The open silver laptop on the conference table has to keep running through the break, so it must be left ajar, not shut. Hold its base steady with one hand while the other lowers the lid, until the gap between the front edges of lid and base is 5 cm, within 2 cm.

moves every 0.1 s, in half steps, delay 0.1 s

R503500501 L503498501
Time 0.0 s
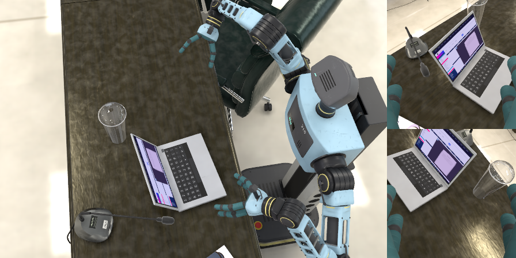C562 R516827506458558430409474533112t519434631i519566631m481566631r481434631e574762484 L542821362424550542553509584111t519566631i519434631m481434631r481566631e630848312

R503504501 L503504501
R503514501e500516500 L503514501e500514500
R501530502e500532500 L503530501e500530500
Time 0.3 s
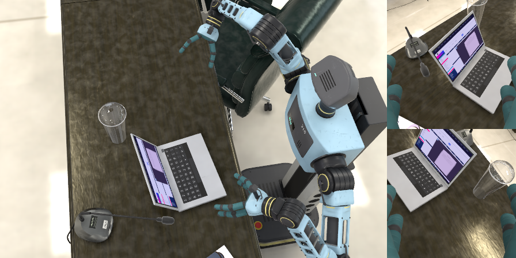C562 R516827506458558430409474533112t519434631i519566631m481566631r481434631e573763484 L542821362424550542553509584111t519566631i519434631m481434631r481566631e630849312

R501548502e498548501 L501548502e500548500
R501564502e495558503 L501564502e502564503
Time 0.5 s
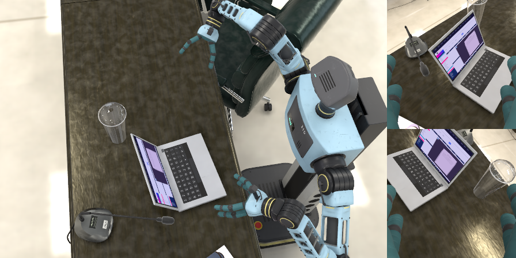C562 R516829506458558430409474533112t519434631i519566631m481566631r481434631e573766484 L542824362424550542553509584111t519566631i519434631m481434631r481566631e630852312

R503568501e494562501 L501568502e503568505
R503564501e496560500 L503564501e502564503
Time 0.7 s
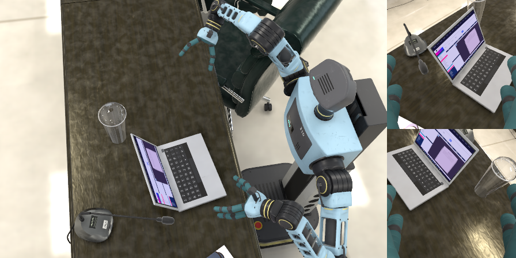C562 R516834506458558430409474533112t519434631i519566631m481566631r481434631e573771484 L542829362424550542553509584111t519566631i519434631m481434631r481566631e630858313

R503558501e498558501 L503558501e501558502
R503556501e500556500 L503554501e500556500
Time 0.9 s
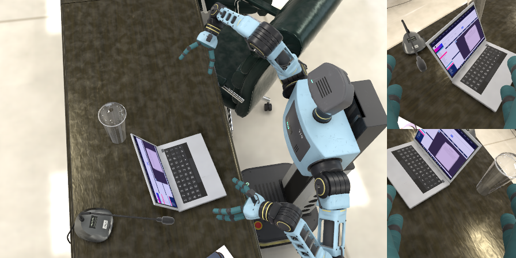C562 R516838506458558430409474533112t519434631i519566631m481566631r481434631e573773484 L542833362424550542553509584111t519566631i519434631m481434631r481566631e630860313

R503554501e500556500 L503554501e499554498
R503554501e500558500 L503554501e499554498
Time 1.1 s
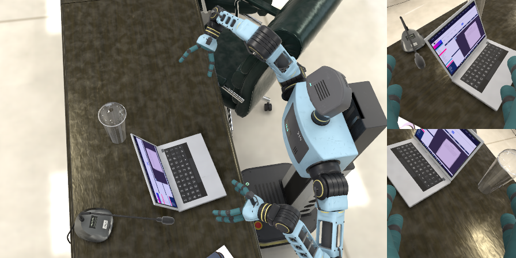C562 R516843506458558430409474533112t519434631i519566631m481566631r481434631e573777484 L542837362424550542553509584111t519566631i519434631m481434631r481566631e630865313

R501554502e500558500 L503556501e499556498
R501556502e500560500 L503556501e499556498
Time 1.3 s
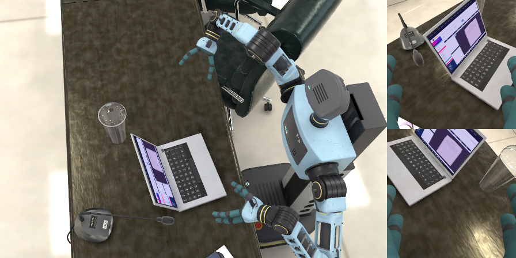C562 R516848506458558430409474533112t519434631i519566631m481566631r481434631e573784484 L542843362424550542553509584111t519566631i519434631m481434631r481566631e630871313

R501550502e502558499 L503550501e498552497
R503540501e503550498 L503538501e496538493
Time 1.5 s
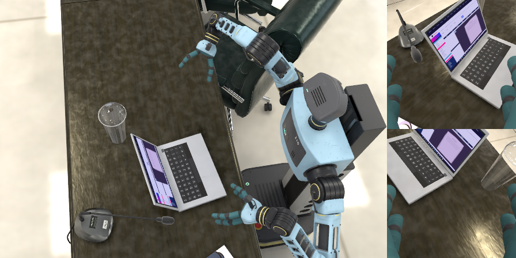C562 R516852506458558430409474533112t519434631i519566631m481566631r481434631e573786484 L542846362424550542553509584111t519566631i519434631m481434631r481566631e630873313

R503522501
hold
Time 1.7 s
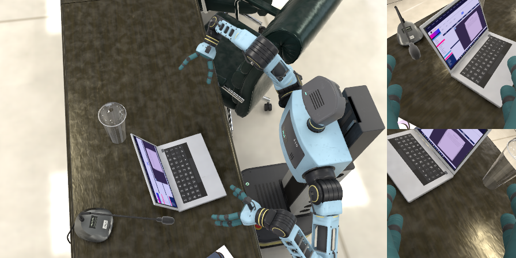C562 R516855506458558430409474533112t519434631i519566631m481566631r481434631e573790484 L542850362424550542553509584111t519566631i519434631m481434631r481566631e630877312

hold
hold
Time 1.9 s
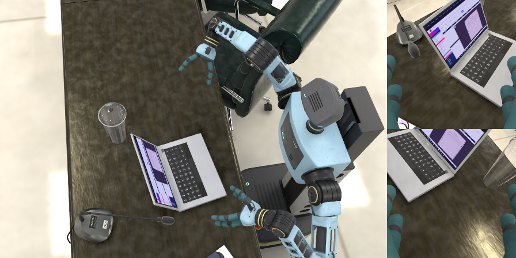C562 R516856506458558430409474533112t519434631i519566631m481566631r481434631e574792484 L542851362424550542553509584111t519566631i519434631m481434631r481566631e630878312

R502516503500502493500t500502500i500498500m500498500r500502500 L488510495t500498500i500503500m500503500r500497500
R502532508500502484500t500512500i500488500m500488500r500512500 L472520491498502497500t500488500i500512500m500512500r500488500
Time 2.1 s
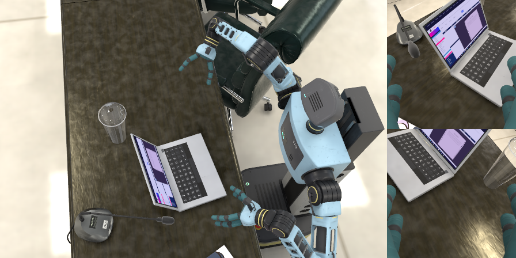C562 R516856506458558430409474533112t519434631i519566631m481566631r481434631e574792484 L542851362424550542553509584111t519566631i519434631m481434631r481566631e630878312

R504556507497504471500 L445532485495502496500t500488500i500512500m500512500r500488500
R506574506498504460500t500511500i500489500m500489500r500511500 L424538484494504494500t500489500i500511500m500511500r500489500
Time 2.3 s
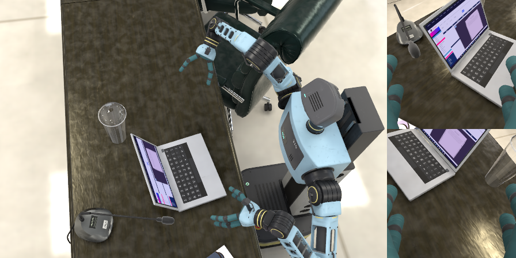C562 R517858506459559431409476534108t519438632i519562632m481562632r481438632e573793484 L541852362425550542553509584108t519562631i519438631m481438631r481562631e630878312

R509588499496506454500t500511499i500490499m500490499r500510499 L405538488492504493500t500489500i500511500m500511500r500489500e450460490
R511592491497508451500t500511500i500489500m500489500r500511500 L396534491491504492500t500498500i500501500m500501500r500499500e422474501
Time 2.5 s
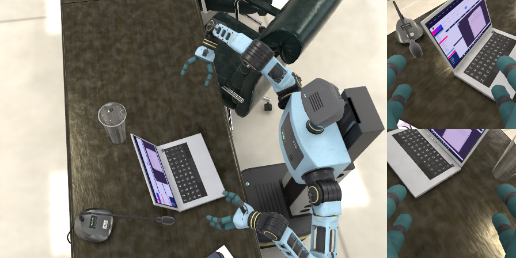C562 R517863507464562430407485535092t519446631i519554632m481554632r481446632e569795485 L536855360426552543554509583092t519554631i519446631m481446631r481554631e628875311

R515590478499508450500t500511500i500489500m500489500r500511500 L392526500490504490500t500492501i500513501m500513501r500487501e394490517
R518588467499508450500t500505500i500490500m500490500r500510500 L390520510490506490500t500496500i500504500m500504500r500496500
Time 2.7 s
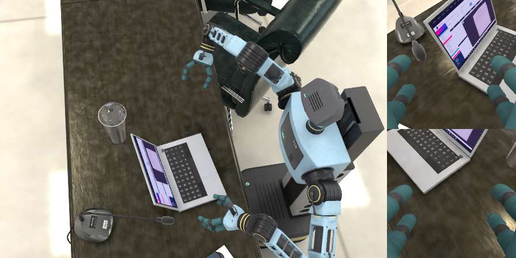C562 R518871506471566430407498536079t519454631i519548631m481548631r481452631e565799485 L528858359428555543556509582082t519549631i519450631m481450631r481550631e623872310

R521582456498506448500t500505500i500496500m500496500r500504500 L389512523489506488500t500497499
R521578449498506448500i500496500m500496500r500504500 L389508532489506488500t500499499i500502499m500502499r500498499
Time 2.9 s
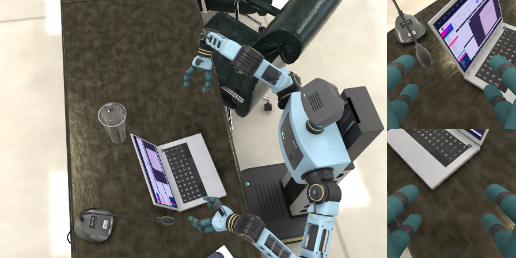C562 R519878504479569431408510538068t519459631i519542631m481542631r481458631e562802484 L519860359431558542557509581074t519545632i519455632m481455632r481545632e614873312

R522574443498506448500t500508499i500490499m500490499r500510499 L391502540486506487500t500486499i500522498m500522498r500478498
R524570438498506448500t500501500i500498500m500498500r500502500 L393500546486508487500t500499500i500501499m500501499r500499499
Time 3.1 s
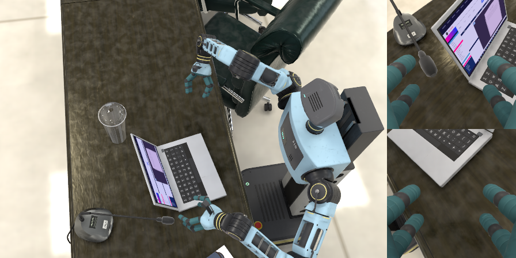C562 R521885499490571431412527540063t519461631i519540631m481540631r481460631e558807480 L508861362434563542560509580072t519544631i519456631m481456631r481544631e599871318

R525564432497506451500t500509499i500486498m500486498r500514498 L397498553485508486500
R525560428497506451500t500498500i500503500m500503500r500497500e482540464 L398500559485508486500i500490500m500490500r500510500
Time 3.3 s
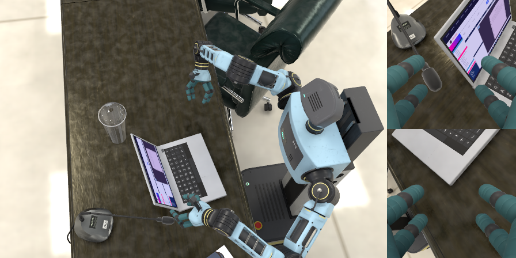C562 R522890496496572430416536541055t519464631i519535631m481535631r481465631e557809478 L502861364437566541561510578055t519537631i519466631m481466631r481534631e595870320

R524558426497508451500t500497500e484540468 L404504565482508485500
R524556426497508451500e485540470 L409506571482510485500
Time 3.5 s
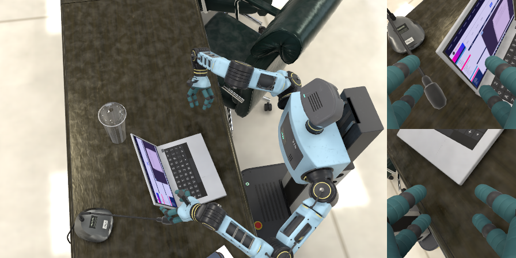C562 R524894490505571430422547542048t519467631i519531631m481531631r481469631e556812475 L493862368441570541564510576068t519543631i519458631m481458631r481542631e586867326

R523550431498506453500 L424512572482508485500
R519544438497506458500 L441516569485508486500
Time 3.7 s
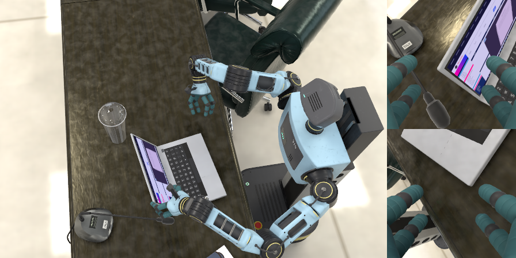C562 R527900483515569429432559544059t519462631i519537631m481537631r481463631e554817471 L484863374447575539567510573071t519544631i519456631m481456631r481544631e575860337

R518534451497504467500 L461518560487506489500
R513526462498504476500 L476516546491504492500
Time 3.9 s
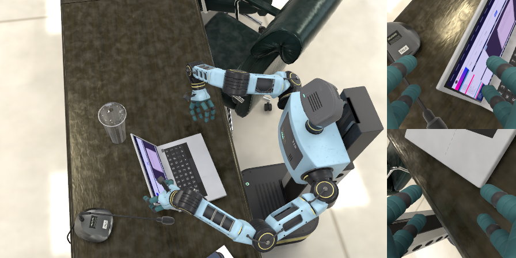C562 R528903479520567429438565544060t519462631i519538631m481538631r481462631e554818470 L480864378450578537569510572071t519544631i519456631m481456631r481544631e573858340

R509516476500502484500 L489510529
R506508487 L496506516496502498500
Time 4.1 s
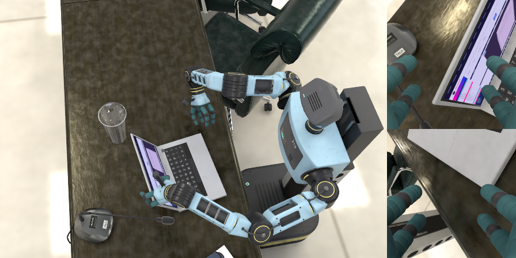C562 R529906475525565428445571544060t519462631i519538631m481538631r481462631e553821469 L477866383454581535570510570071t519544631i519456631m481456631r481544631e569855346

hold
L502500503
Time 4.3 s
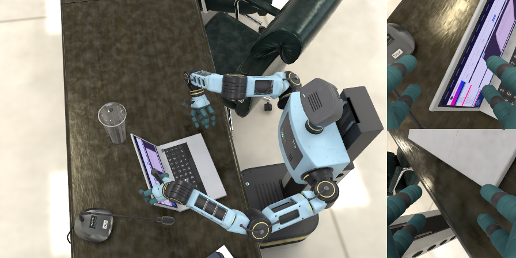C562 R529906474527564428447572545060t519462631i519538631m481538631r481462631e553821469 L477866384454582535570510570071t519544631i519456631m481456631r481544631e569855347

hold
hold
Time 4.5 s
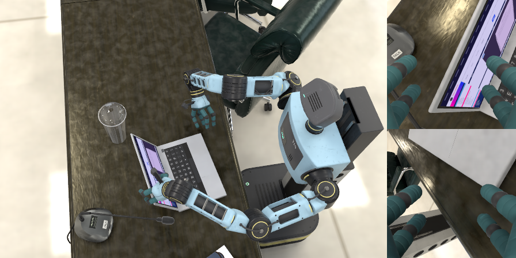C562 R530906474527564428447572545060t519462631i519538631m481538631r481462631e553821469 L477866384454582535571510570071t519544631i519456631m481456631r481544631e569855347

hold
hold
R503498501 L504498500
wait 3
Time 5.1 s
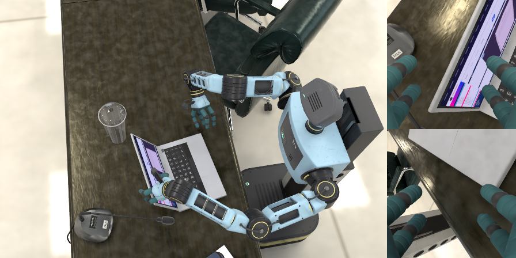C562 R530906474527564428447572545060t519462631i519538631m481538631r481462631e553821469 L477866384454582535571510570071t519544631i519456631m481456631r481544631e569855347

R506510490 L502514511
R510522478 L498532520
R514536469 L492550530
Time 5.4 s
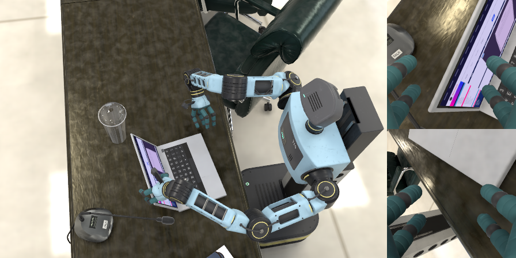C562 R530907474527564428447572545060t519462631i519538631m481538631r481462631e553822468 L477867384454582535571510570071t519544631i519456631m481456631r481544631e569856347

R515546466 L488560535
R513546471 L490556534
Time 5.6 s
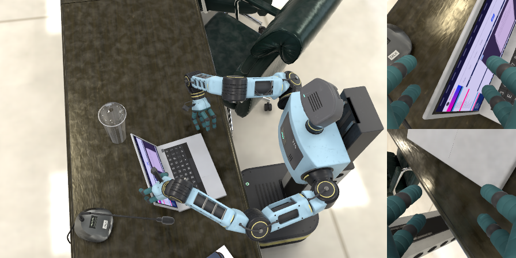C562 R531910471527564428447572545060t519462631i519538631m481538631r481462631e552823467 L476871387454582535571510570071t519544631i519456631m481456631r481544631e569857349

R510542481 L492548530
R507532492 L494534522
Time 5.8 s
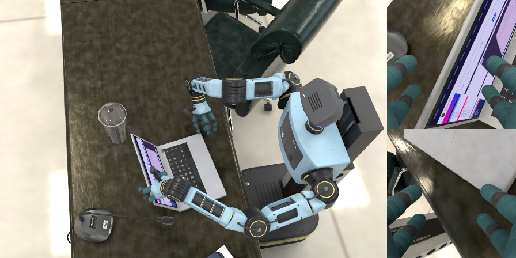C562 R532913469527564428447572545060t519462631i519538631m481538631r481462631e552824466 L475875389455582535571510570071t519544631i519456631m481456631r481544631e569858349

R504522495 L497524515
L504510511
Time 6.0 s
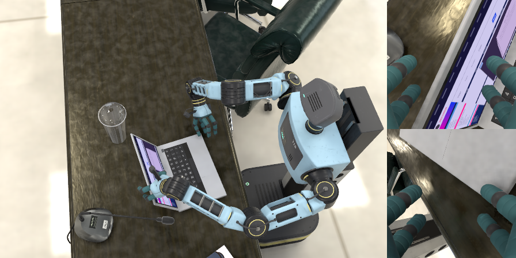C562 R532916468527564428447572545057t519462631i519535631m481538631r481462631e551826466 L474879391455582535571510570071t519544631i519456631m481456631r481544631e568860351

L512498509
R503506498i500508501 L525486511
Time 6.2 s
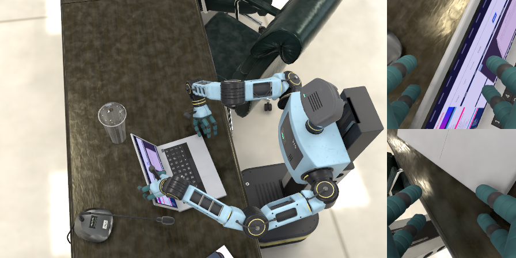C562 R532917468526564428447572545054t519462631i519532630m481538631r481462631e551826466 L474880392454582535571510570071t519544631i519456631m481456631r481544631e568860351

Ri500510501 L538476513
Ri500512501 L555468519e511516480
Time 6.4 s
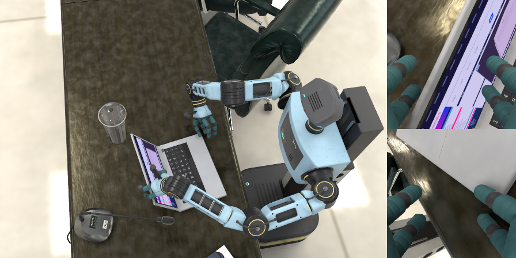C562 R532917468526564428447572545053t519462631i519531630m481538631r481462631e551827466 L475879393454582534571510570071t519544631i519456631m481456631r481544631e569861350

Ri500514502 L570462524500498500500m500502500
Ri500515502 L591458533
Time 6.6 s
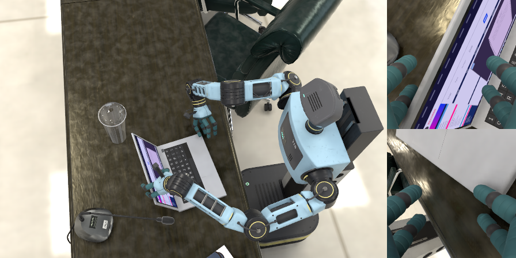C562 R532917468526564428447572545052t519462631i519530630m481538631r481462631e551827466 L478877394454582535571510570071t519544631i519456631m481453631r481544631e569862348

Ri500517502 L604460537497496499500m500505500
Ri500518501 L615470542497494499500
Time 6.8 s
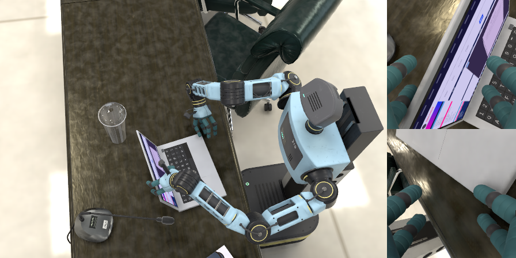C562 R532917468526565428447572545053t519462631i519531630m481538631r481462631e551826466 L486873397454582534570510570071t519544631i519456631m481452631r481544631e572864344

Ri500520501 L618480545497494499500m500506500
Ri500521501 L619496546497494499500m500507500
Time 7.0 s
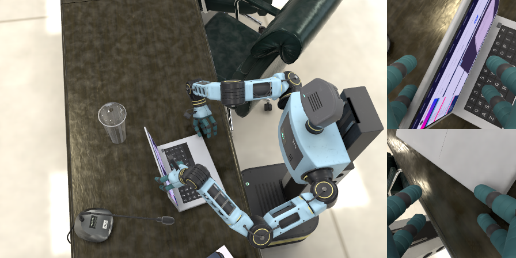C562 R532917468526565428446572545053t519462631i519531630m481538631r481462631e551826466 L495871400453582533569511571071t519544631i519456631m481453631r481544631e574865342

Ri500522500 L619508546496492498500e517528486
Ri500523500 L619522546496492498500m500507500
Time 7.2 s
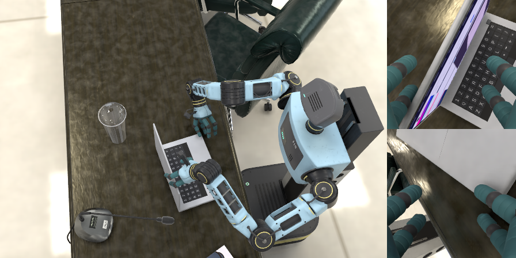C562 R532917468526565428446572545054t519462631i519532631m481538631r481462631e551826466 L504870404452582531568512573071t519544631i519456631m481454631r481544631e575867340

Ri500524500 L617534546496492498500
Ri500525499 L611546544496492498500m500507501
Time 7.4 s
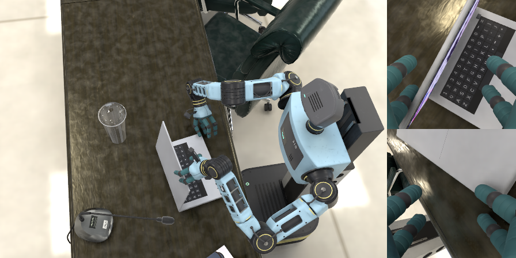C562 R532916468526565428446571545054t519462631i519532631m481538631r481462631e551826466 L511872406451582530566512574071t519544631i519456631m481454631r481544631e576869339

Ri500526499 L606558543496492498500
Ri500527499 L600568541496492498500
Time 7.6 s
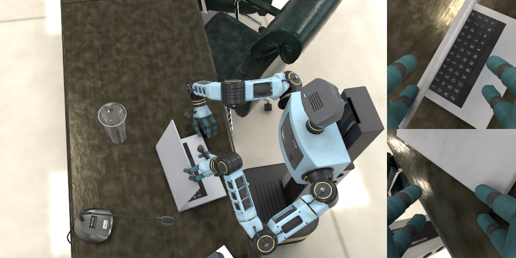C562 R532916468526565428446571545054t519462631i519532631m481538631r481462631e551826466 L520875410451582528565513575071t519544631i519456631m481454631r481544631e578871338

Ri500528499 L594578538498492497500m500507500
Ri500529498 L586588536498494497500
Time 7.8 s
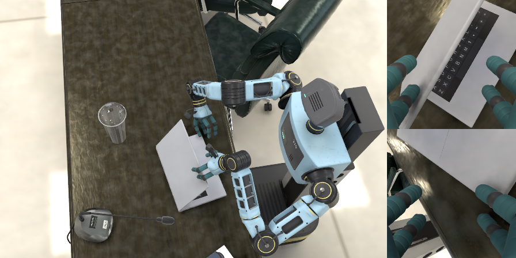C562 R532916468526565428446571545055t519462631i519533631m481538631r481462631e551826466 L527879413450583526563514576071t519544631i519456631m481455631r481544631e579874338

Ri500530498 L579594533498494497500m500507500e526552506
Ri500531497 L567594528e530552504
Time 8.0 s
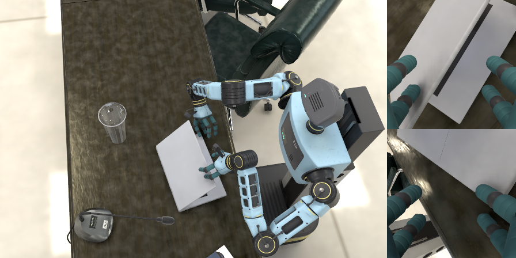C562 R532916468526565428446571545055t519462631i519533631m481538631r481462631e551826466 L536888416450583524561514578071t519544631i519456631m481456631r481544631e581879338

Ri500532497 L557588522
Ri500533497 L542576517
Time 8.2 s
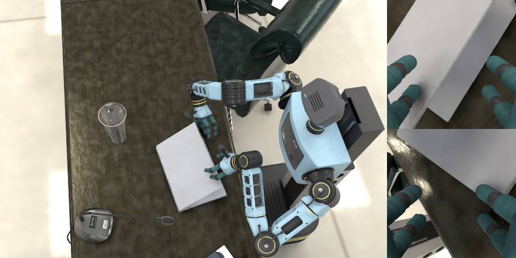C562 R532916468526565428446571545055t519462631i519533631m481538631r481462631e551826466 L540893418450583523560515578071t519544631i519456631m481457631r481544631e583881339

Ri500534496 L532564511m500504500
Ri500535496 L521550509
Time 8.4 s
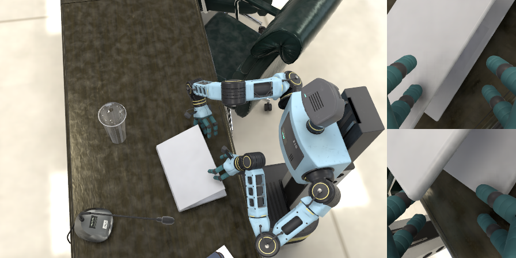C562 R532916468526564428446571545055t519462631i519533631m481538631r481462631e551826466 L544901419450584523560515579071t519544631i519456631m481459631r481544631e586885338

Ri500536496 L515536505m500502500
Ri500536495 L507522505
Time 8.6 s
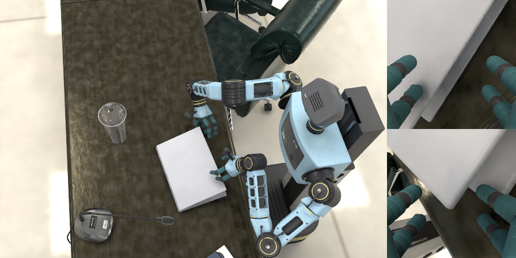C562 R532916468526564428446571545055t519462631i519533631m481538631r481462631e551826466 L546905420450584523560515579071t519544631i519456631m481459631r481544631e587887338

Ri500537495 L504512502m500501500
hold
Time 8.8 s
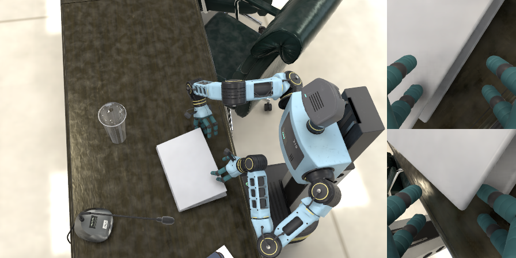C562 R532916468526564428446571545056t519462631i519534631m481538631r481462631e551826466 L547906420450584523560514578071t519544631i519456631m481459631r481544631e588887338

Ri500538494 Lm500500501
hold
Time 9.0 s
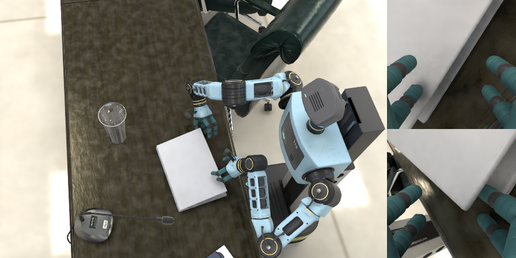C562 R532916468526564428446571545056t519462631i519534631m481538631r481462631e551826466 L547907420450584523560514578071t519544631i519456631m481459631r481544631e588887338

Ri500539494 Lm500499500
Ri500539493 L498498501m500499500
L501488502
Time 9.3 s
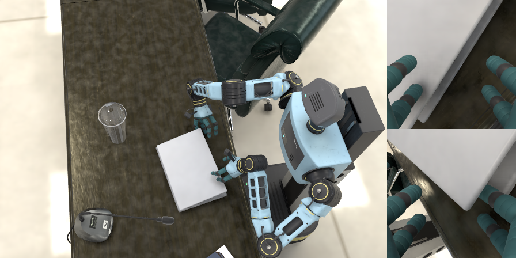C562 R532916468526564428446571545056t519462631i519534631m481538631r481462631e551826466 L547907420450584523560514579071t519544631i519456631m481458632r481544631e588887338

R499508503i500540493 L505474504m500498500
R499500514 L513454506
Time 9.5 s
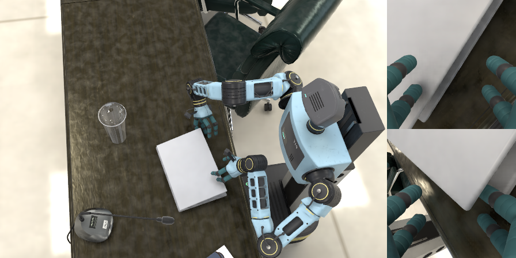C562 R533916468526564428446571544057t519462631i519535631m481538631r481462631e551826466 L547906420450584523560514579071t519544631i519456631m481457632r481544631e587887338

R499488531t500495500i500546489m500505500r500495500 L519436510t500506500i500494500m500493500r500506500e462460510
R501470557t500483500i500557482m500517500r500483500 L528422512t500518500i500482500m500482500r500518500e449434509
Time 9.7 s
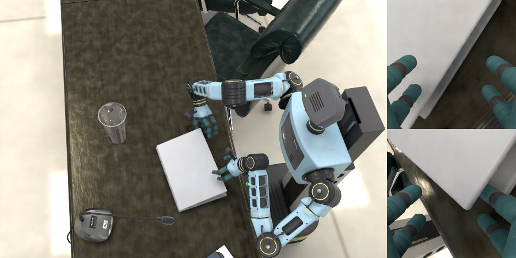C562 R532916468526564428446572544059t519462631i519537631m481538631r481462631e551826466 L548903420451584523560514579072t519544631i519456631m481456632r481544631e587886338

R506456582t500476501i500560477m500525501r500475501 L535416517t500521500i500479500m500478500r500521500e442414511
R512448600i500548479m500523500r500477500 L538418517m500483499e446410511
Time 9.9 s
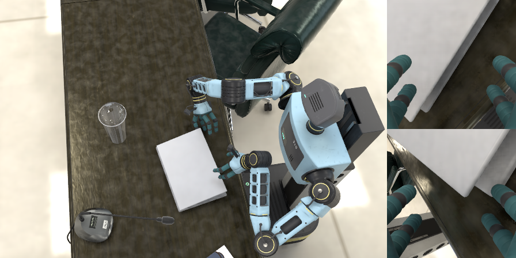C562 R532913474526564428446572545112t519447632i519579623m481552632r481448632e551825469 L550895422450584523560514579101t519560632i519442632m481443632r481558632e581879339

R515438605t500487499i500497504 L540426516e454416517
R516444592i500479514 L536440509e467428515
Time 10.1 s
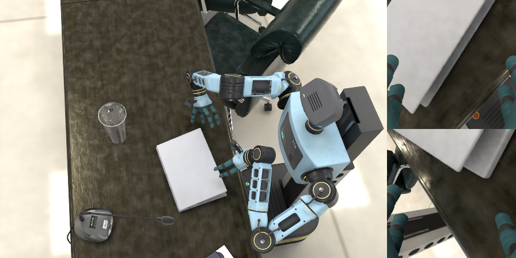C562 R532909480526564428447572545112t519438632i519591615m481562632r481438632e551824471 L552890423450584523560514579111t519565631i519436631m481436632r481564631e578876340

R514456575i500476515 L527456507e477448509
R509472548 L518474503e487466505
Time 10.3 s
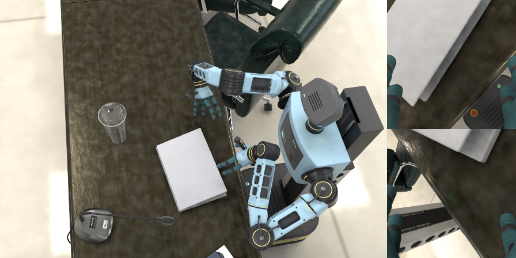C562 R534905488526564428447572545112t519434631i519578625m481566631r481434631e550822475 L555886424450584523560514579111t519566631i519434631m481434631r481566631e575870341

R506486527 L510486501
R503494510500500500500
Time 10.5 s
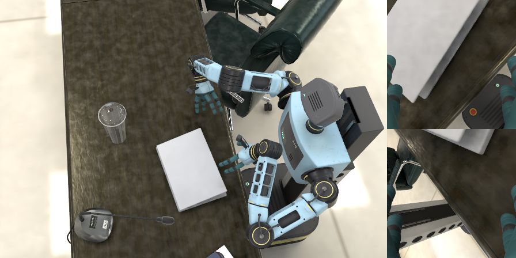C562 R534903492527564428447572545112t519434631i519568630m481566631r481434631e550822478 L556884424450584523560514579111t519566631i519434631m481434631r481566631e574866342

hold
hold
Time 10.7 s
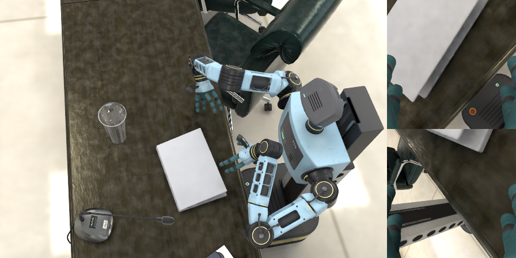C562 R534903492527564428447572545112t519434631i519567631m481566631r481434631e550822478 L557883424450584523560514579111t519566631i519434631m481434631r481566631e574865342

hold
Ri500499500
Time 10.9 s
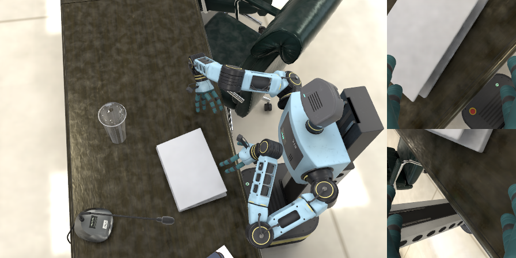C562 R534902492526564428447572545112t519434631i519567631m481566631r481434631e550821478 L557883424451584523560514579111t519566631i519434631m481434631r481566631e574865342

hold
hold
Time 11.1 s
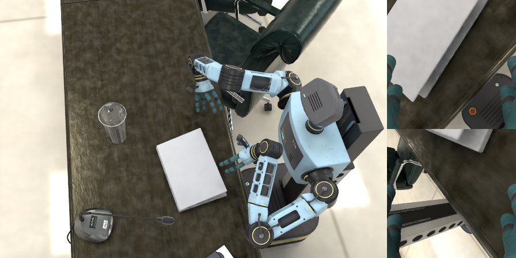C562 R534903492526564428447572545112t519434631i519566631m481566631r481434631e550821478 L557883424451584523560514579111t519566631i519434631m481434631r481566631e574865342

hold
hold
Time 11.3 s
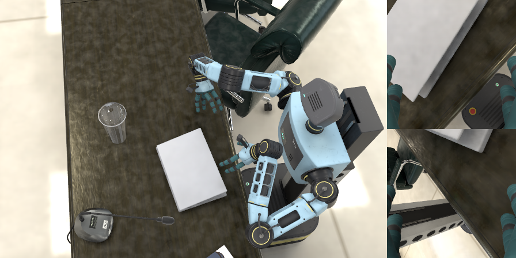C562 R534903492526564428447572545112t519434631i519566631m481566631r481434631e550821478 L557883424451584523560514579111t519566631i519434631m481434631r481566631e574865342

hold
hold
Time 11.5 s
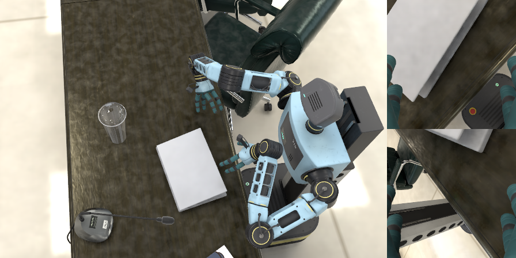C562 R534903492526564428447572545112t519434631i519566631m481566631r481434631e550822478 L557883424451584523560514579111t519566631i519434631m481434631r481566631e574865342

done
